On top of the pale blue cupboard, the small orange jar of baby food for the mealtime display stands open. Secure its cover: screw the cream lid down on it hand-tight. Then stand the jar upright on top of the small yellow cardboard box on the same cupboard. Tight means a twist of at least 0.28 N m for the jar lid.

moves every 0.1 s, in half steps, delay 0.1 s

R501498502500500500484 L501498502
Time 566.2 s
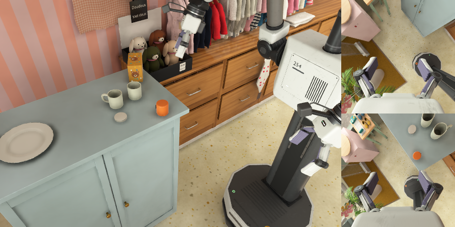C542 R505613459463590477499524597096e591550513 L579629356457590496511509599096e666551396

R490512503502502499500
R470536503504508499500
R446560506506514498500
R432576507508518497500
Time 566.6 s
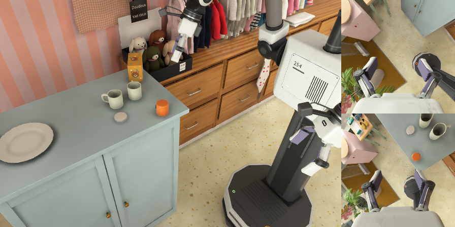C542 R501617459463591480502522597080e588551511 L579629357457590496511509599096e666551395

R425586507508518497500
R425588507509520498500 L502498503
R426586509509520498500
R426586509509522498500
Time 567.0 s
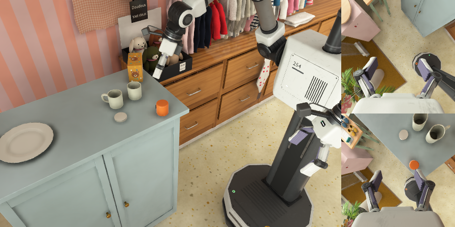C542 R485634460464593490516516597080e572559506 L578629356457590496511509599096e666551396

R423586508509520498500
R422588507512520499500
R422588507512520499500
R425588507510522500500
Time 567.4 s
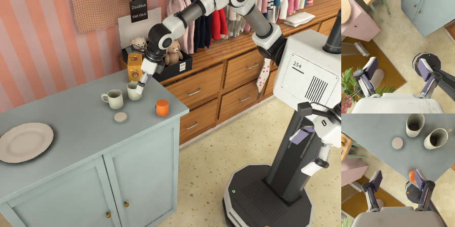C542 R472650461466594500528510596080e555573499 L579629357457590496511509599096e667551396

R429582506509520498500
R432578507509518498500
R442566507507516500500
R452556506506514501500
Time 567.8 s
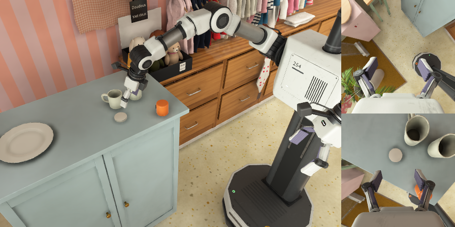C542 R456667462469594511541503591080e541594492 L579629357457590496511509599096e667551396

R461546505504510502500
R470534503
R482522503
hold
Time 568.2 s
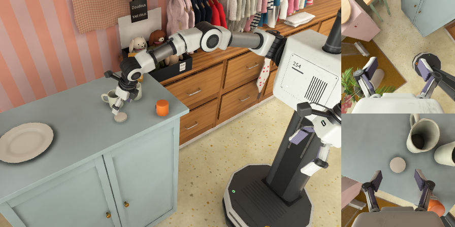C542 R447678463470594516548500588080e534611489 L579629357457590496511509599096e667551396

hold
hold
hold
hold
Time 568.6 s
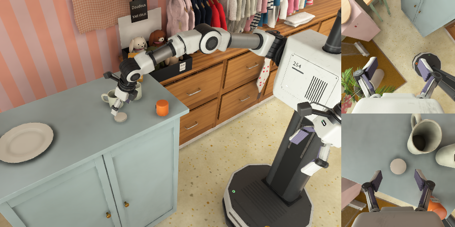C542 R446678463470594516547500588080e533613489 L579629357457590496511509599096e667550396

hold
hold
hold
R498520507
R493542510
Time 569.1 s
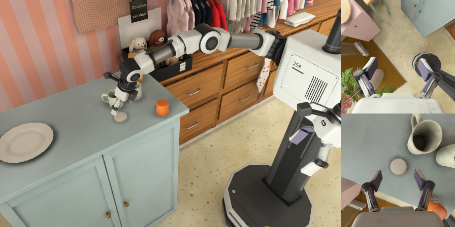C542 R446679463470594516547500588080e533613489 L579629357457590496511509599096e667551396

R491554512
R493548508500500500500
R501538504
R504526502
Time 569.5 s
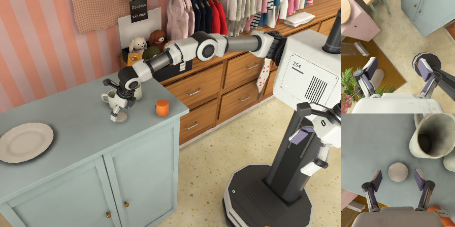C542 R444689464470594516547500588080e531621489 L578629357457590496511509599096e667551396

hold
R506502501
R504498502
hold
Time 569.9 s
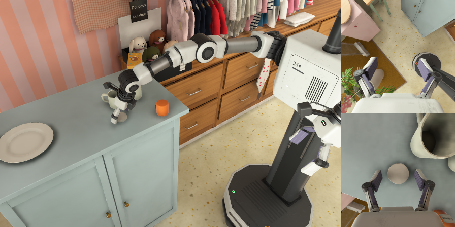C542 R444692464470594516547500588080e530623489 L579629357457590496511509599096e667550396

hold
hold
R507498502
R508496504
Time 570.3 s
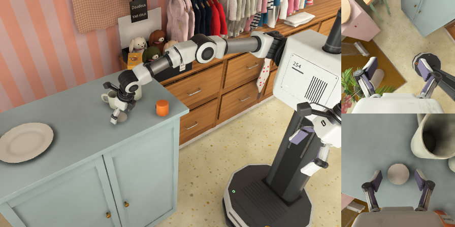C542 R444692464470594516547500588080e530624489 L579629357457590496511509599096e667551396

hold
hold
hold
R507498502500500500460
R507498502500500500460
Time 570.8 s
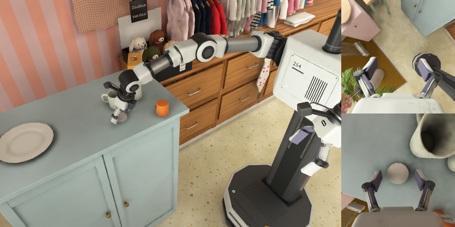C542 R444692464470594516547500588080e530623489 L579629357457590496511509599096e667551396

R507498502500500500460
R505498504500500500460
R505500504500500500490
R504500502500500500490
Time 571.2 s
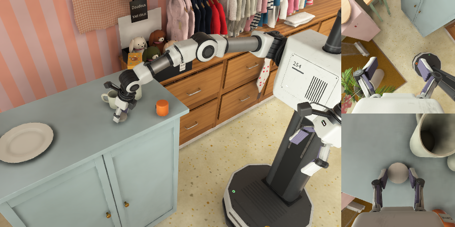C542 R444691464470594516547500588052e531622489 L579629357457590496511509599096e667551396

R504500502500500500490
hold
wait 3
R510474503500496500500
R518450504500492500500
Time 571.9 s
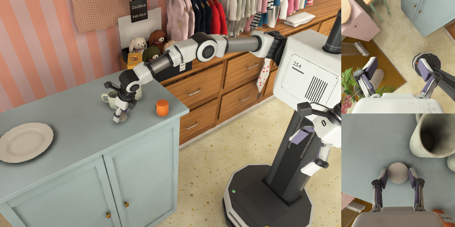C542 R444691464470594516547500588052e531622489 L579629357457590496511509599096e667551396

R543432507500488500500
R573438512500486500500
R594448514500484500500
R602460515502482499500
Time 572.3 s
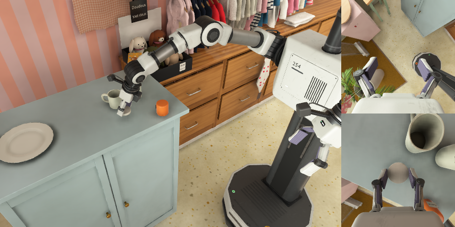C542 R449683465469594514542500591052e536603492 L578629357457590496511509599096e667550396

R602470515500482497500
R601474516500484497500
R598476516500484497500
R595474515500484497500
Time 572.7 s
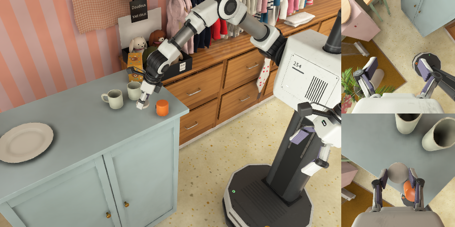C542 R472675468466594510529500596052e548581497 L579629357457590496511509599096e666551396

R588476513500486497500
R578478513500488497500
R566484510500490497500
R552486508499490498500
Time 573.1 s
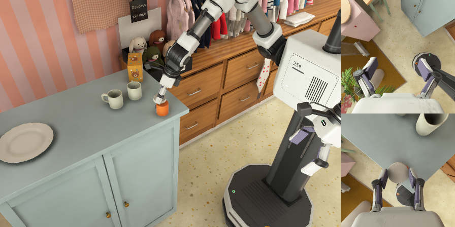C542 R487670471466594507520500598052e560569500 L579629357457590496511509599096e666551396

R540490507
R532490506
hold
R507496502
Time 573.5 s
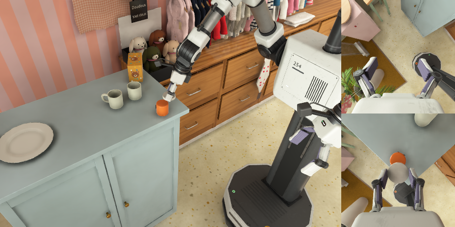C542 R497668472466594505514500599052e566564501 L579629357457590496511509599096e666551396

R501500502502500499500
R501500502
hold
R492504503
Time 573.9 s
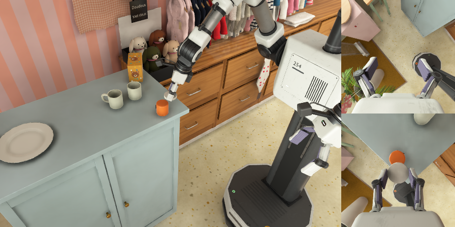C542 R499668472467594505514500599052e567563501 L579629357457590496511509599096e666551396

R476512505
R466522506
R465526507
R474526505
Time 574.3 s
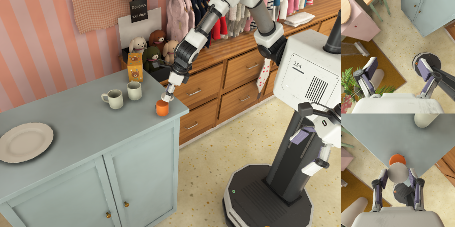C542 R495670473467594505514500599052e562566502 L579629357457590496511509599096e666551396

R485524504
R494520502500500503500
R501516502
R503510500
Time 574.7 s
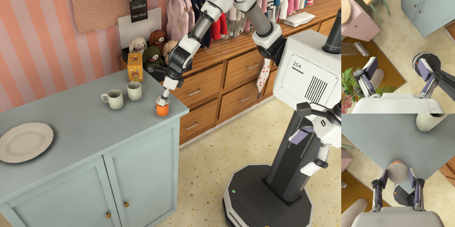C542 R490675473467594505515500599052e557570502 L579629357457590496511509599096e666551396

hold
hold
hold
R501506502500516500500 L482510519508508507500
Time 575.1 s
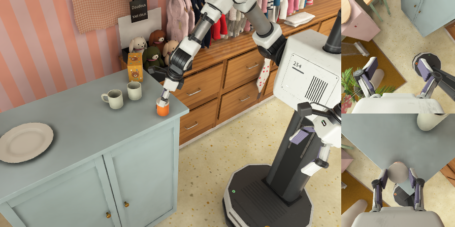C542 R491677473466594505515500599052e557570501 L579629357457590496511509599096e666551396

R501508502500532500500 L462520536513518513500
R501510502499540498500 L450528546518524517500
R500510500499542498500 L446532549520526520500
R500510500499542498500 L443532551521528521500
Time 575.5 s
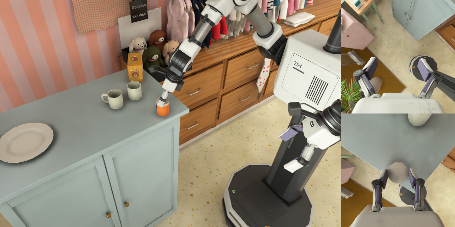C542 R491677473467594512535500594052e557572498 L571633363450586510522502598096e661552395

R500510503499542498500 L445530553521528521500
R500510503499542498500 L445528553521528521500
R500510503499542498500 L445528553521528521500
R500510503499542498500 L445530553521528521500
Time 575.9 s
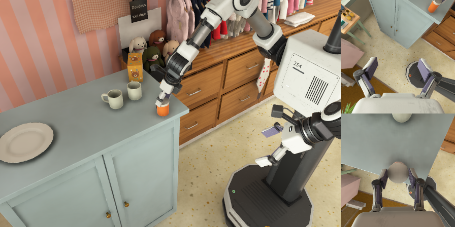C542 R491677473471594520557500582052e557574494 L562639372443577529538494592096e651556391

R500508503499542498500 L446530554521528521500
R500508503499542498500 L446530554523528520500
R500508503500542500500 L446528554523526520500
R501508504500542500500 L445528553521526521500
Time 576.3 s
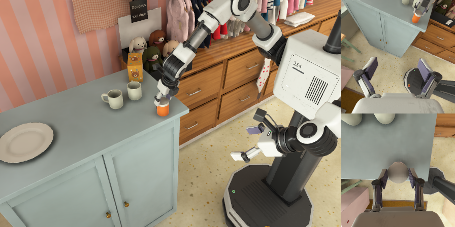C542 R490677473479594528580500560052e555577491 L549646384442562553558487580096e637563389

R501508504499542498500 L447528553521526521500
R501508504499542498500 L447530553521528521500
R500508503500542500500 L447530553521528521500
R500508503500542500500 L448528550521526521500
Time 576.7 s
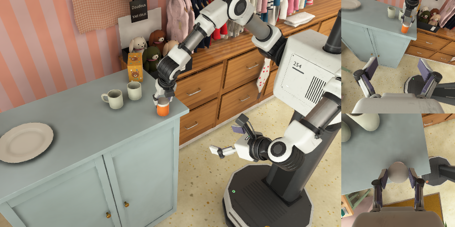C542 R490677473488594533594500534052e553580489 L538652394446546571574486566096e621575388

R500508503500538500500 L449528552523526520500
R502500503499526498500 L447530553523528520500
R502490503 L448530550521526521500
R502472503 L450530550521526521500
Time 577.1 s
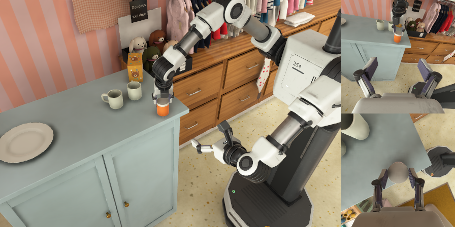C542 R490677473496594534599500513052e550583489 L527658404456528586587488548096e607591388

R504458502 L456526548520524520500
R506464501 L474516532514516512500
R506482501
L504498502
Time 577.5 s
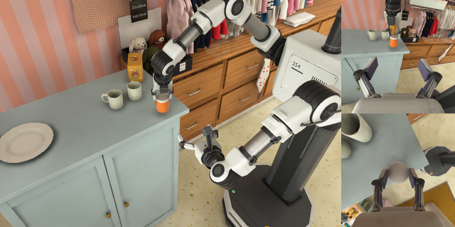C542 R490671473496594534599499513052e552580490 L518662411467514593594493534096e597610389

hold
hold
hold
R502498499
R500498497 L506498501
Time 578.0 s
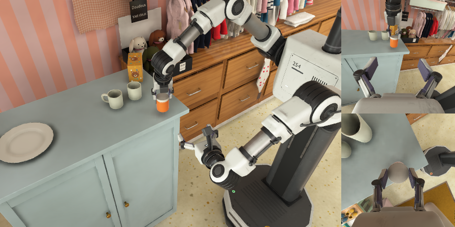C542 R490671473496594534599499513052e552580491 L519662411466514593593493535096e597610389

L507496500
hold
L506498501
hold
hold
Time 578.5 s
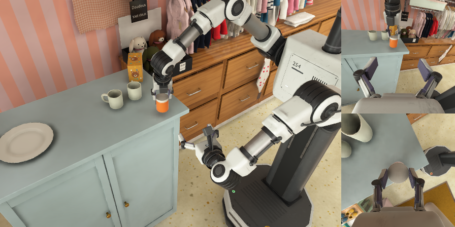C542 R490671473496594534599499513052e551581490 L519662411466514593593493535096e597610389

R515486476501512502500
R526476452501522502500
R533468432500530500500
R536464425500536500500 L503500500501502502500
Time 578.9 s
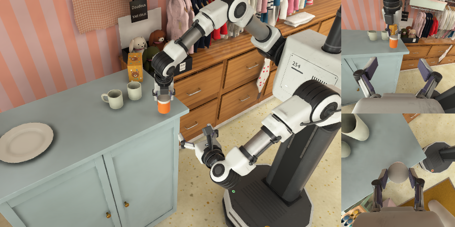C542 R492669467499594535600500503052e553581487 L519662412466514593593493535096e597610389

R538462421498538501500 L487506523505506506500
R539464422498538501500 L471516547510512510500
R537466424499538498500 L461520570513518513500
R534468429499538498500 L458518577515518513500
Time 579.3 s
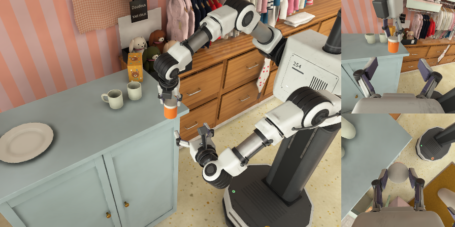C542 R499661451507594534597501477052e557584478 L515665417472508596596495529096e594616391

R533468434499534498500 L468512577513514510500
R532472443500528500500 L479506569508506507500
R528476454500520500500 L490500556504502505500
R522482466500514500500 L497498542
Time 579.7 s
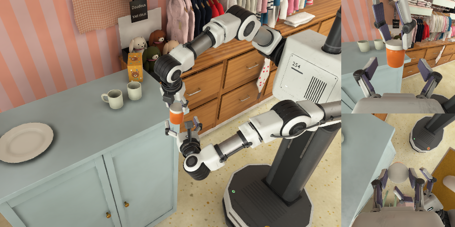C542 R505656438515594532590501457052e558590471 L508667432480501598598500520096e589633398

R514488482 L502498526
hold
hold
R503498500
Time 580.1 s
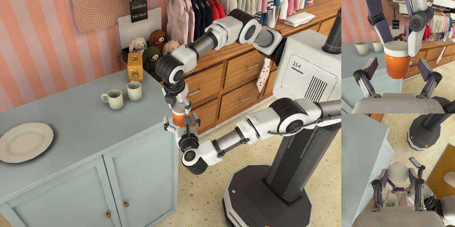C542 R507654434516594531588500453052e558592469 L507667436480500598598500520096e588634401

hold
hold
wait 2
R507496502 L507496502
hold
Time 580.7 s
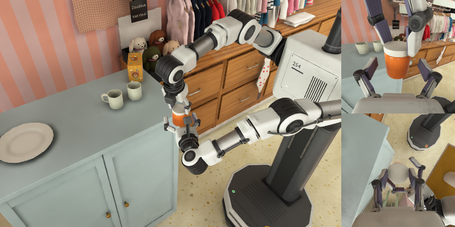C542 R507654434516594531588500453052e558592469 L507667436480500598598500520096e588634401

L508496501
hold
R504498502 L506496501
hold
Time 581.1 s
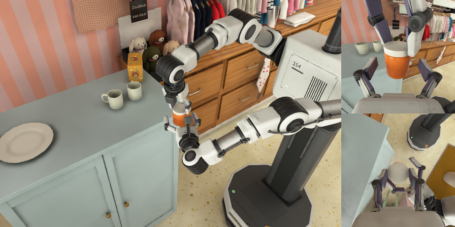C542 R507654434516594531588500453052e559592469 L507667436480500598598500520096e588633401

L506498501500500500460
L507498502500500500460
L507498502500500500460
L506496501500500500468
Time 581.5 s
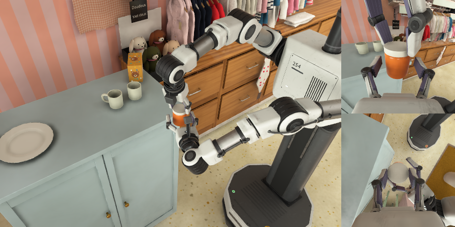C542 R507654434516594531588500453052e559592469 L507667436480500598598500520068e588633401

L506498501
R503498500498500501500
hold
hold
R503496500498508501500
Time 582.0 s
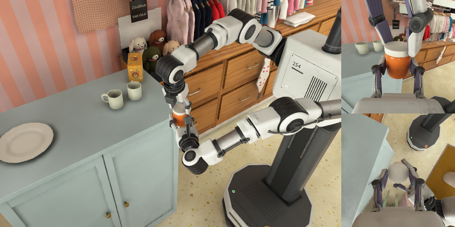C542 R507654434517594531588500453052e559592469 L507667436480500598598500520052e588633401

R503496500498524501500
R503498500498536501500
R501498502500542503500
R501498502500542503500
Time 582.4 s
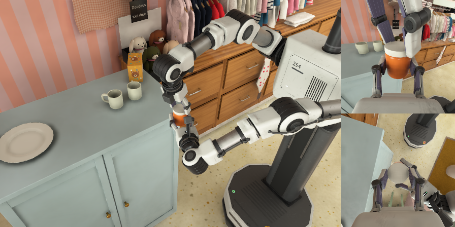C542 R507654434522594527579500439052e557593470 L507667436480500598598500520052e588633401

R503496500500542503500
R503496500498542501500
R503496500498542501500
R502498503500542503500
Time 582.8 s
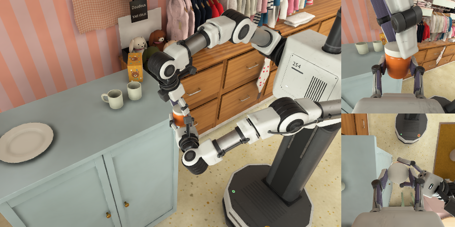C542 R507654434529594520559500419052e554593472 L507667436480500598598500520052e588634401

R502498503500544503500 L506498501500498500506
R500496503500538503500
R500496503
R501498504502512503500
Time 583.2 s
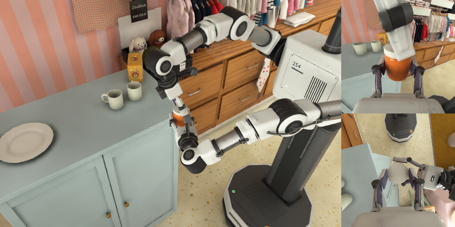C542 R507654434533594512539498408052e553592475 L507667437483500598598500517052e588635401

L504498495501494502500
hold
hold
hold
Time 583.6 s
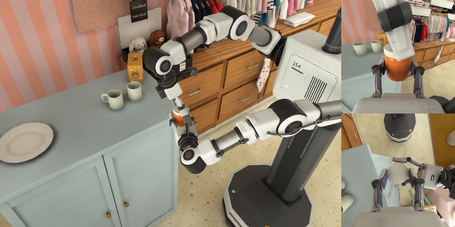C542 R507654434533594512538498407052e553592475 L507667437483500598598500517052e588636401

L505498494500494500540
L505498494500494500540
L505498494500494500540
L504496499498496501531
hold
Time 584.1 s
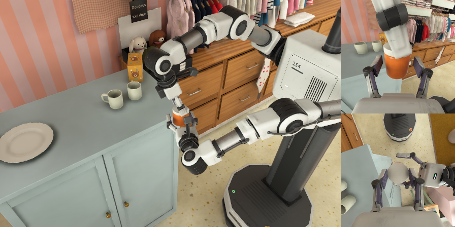C542 R507654435532594512535500406052e553591475 L507667436481500598598500519088e588634401

hold
hold
hold
R498494514500494500500 L509498486
R486486538500486500500 L514498459
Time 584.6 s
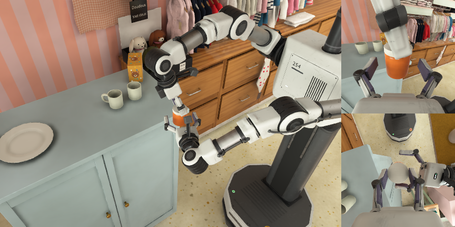C542 R507654435532594512535500406052e553591475 L507667436480500598598500520096e588633401

R474478565500476500500 L519498435
R468476583500468500500 L520498427
R464474591501462502500 L519496430
R462476595501460502500 L520496437
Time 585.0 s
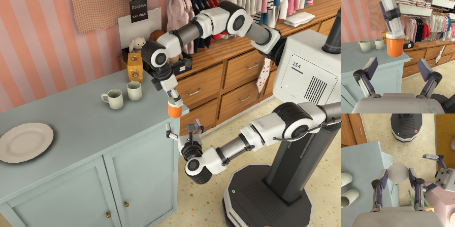C542 R503652443531594515546500411052e551588481 L509667427480500598598500520096e590635394

R460478596501460502500 L518498448
R460482596503460500500 L517498457
R461486593503460500500 L514498472
R460490596501460502500 L510498487
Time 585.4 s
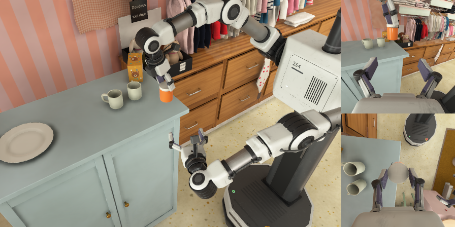C542 R493648464524594524571500429052e548584491 L512667413480500598598500520096e592638388

R460494596500460500500
R459494597500460500500 L507496502
R460496596501460502500
R461496593501460502500
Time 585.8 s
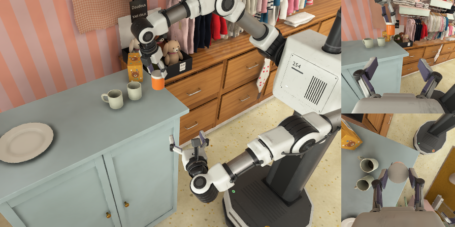C542 R484647483517594529587499451052e545581502 L512667411480500598598500520096e593639386

R462496592501460502500
R461496593503460500500
R459496594503460500500
R459496594501458502500
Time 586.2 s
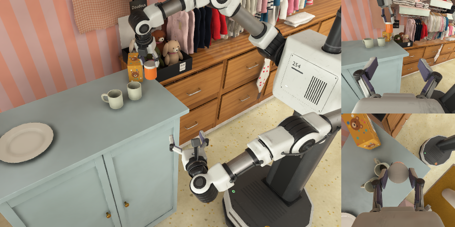C542 R475647502509594533597499477052e543580514 L512667411480500598598500520096e593640386

R461496593501460502500
R461496593501460502500
R459494592501460502500
R461496590501460502500
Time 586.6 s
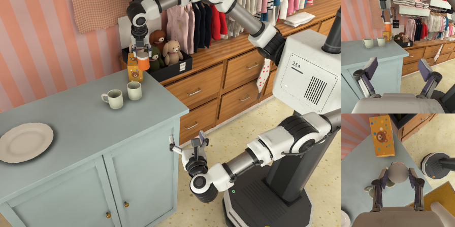C542 R467647519500594534600499501052e541581528 L512667412480500598598500520096e593640386

R462496589501462502500
R465496582501466502500
R470496573501474502500
R476496561501484502500
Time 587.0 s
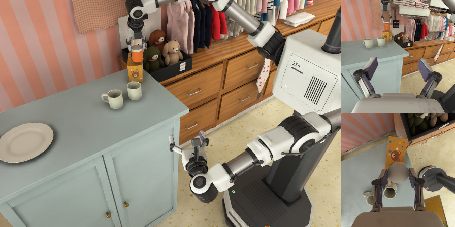C542 R457647539490594532595499530052e540584540 L512667412480500598598500520096e593640386

R486502541
R495510519
R502518503
R506516498
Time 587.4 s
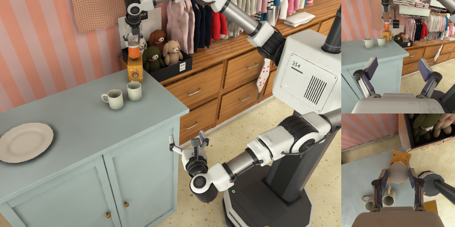C542 R453649549488594531593500537052e538588544 L512667412480500598598500520096e593640386

R506512498
R504508499
R504504499
hold
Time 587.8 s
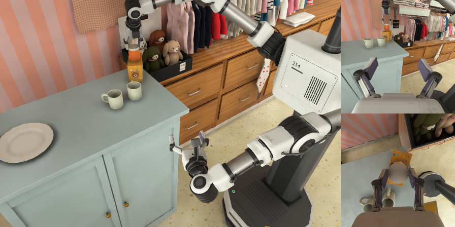C542 R453652548488594532593500537052e538589544 L512667411480500598598500520096e593640386

hold
hold
R504500499500500500528
hold
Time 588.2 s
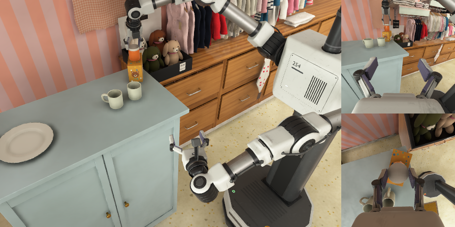C542 R453652548487594532593500537052e538589544 L512667412480500598598500520096e593640386

R504498502
R506492501
R512468499
R522442496
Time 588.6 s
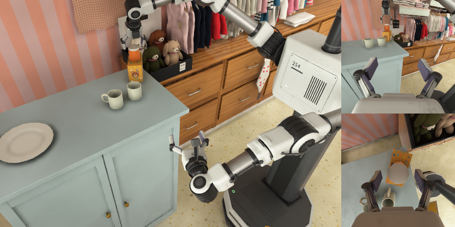C542 R453652548487594532593500537080e538589545 L512667412480500598598500520096e593640386

R535422496
R544422494
R546432495
R542446496
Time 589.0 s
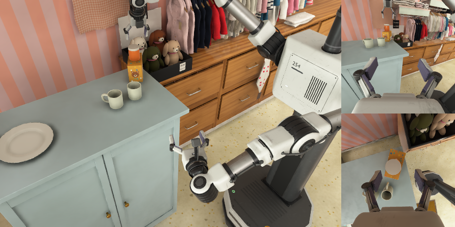C542 R458639548487594532593500537080e543582547 L512667411480500598598500520096e593640386

R526468498
hold
hold
hold
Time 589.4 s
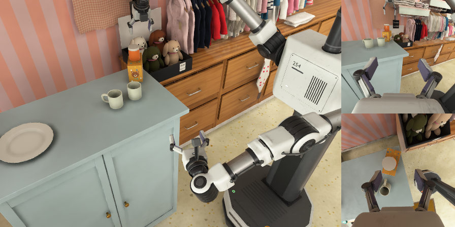C542 R463632547487594532593500537080e548578548 L512667412480500598598500520096e593640386

hold
hold
hold
R506496498
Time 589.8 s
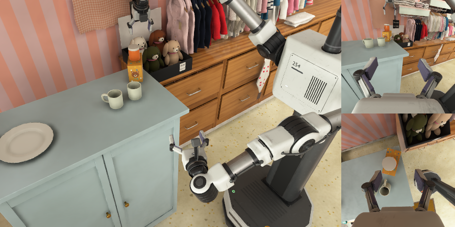C542 R463632547487594532593500537080e548578548 L512667412480500598598500520096e593640386

R505496496
R505496496
hold
hold
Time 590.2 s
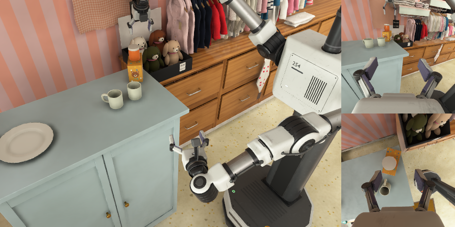C542 R463632547487594532593500537080e548577548 L512667411480500598598500520096e593640386

hold
hold
hold
hold
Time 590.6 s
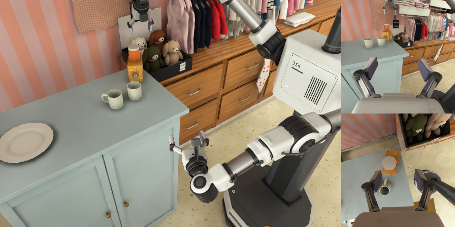C542 R463632547487594532593500537080e548577548 L512667412480500598598500520096e593640386

hold
hold
hold
hold
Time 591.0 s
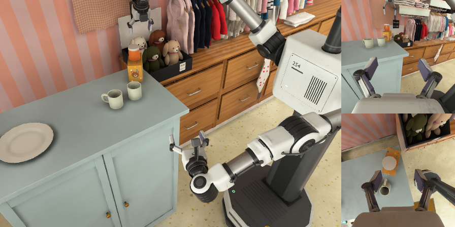C542 R463632547487594532593500537080e548577548 L512667412480500598598500520096e593640386

done
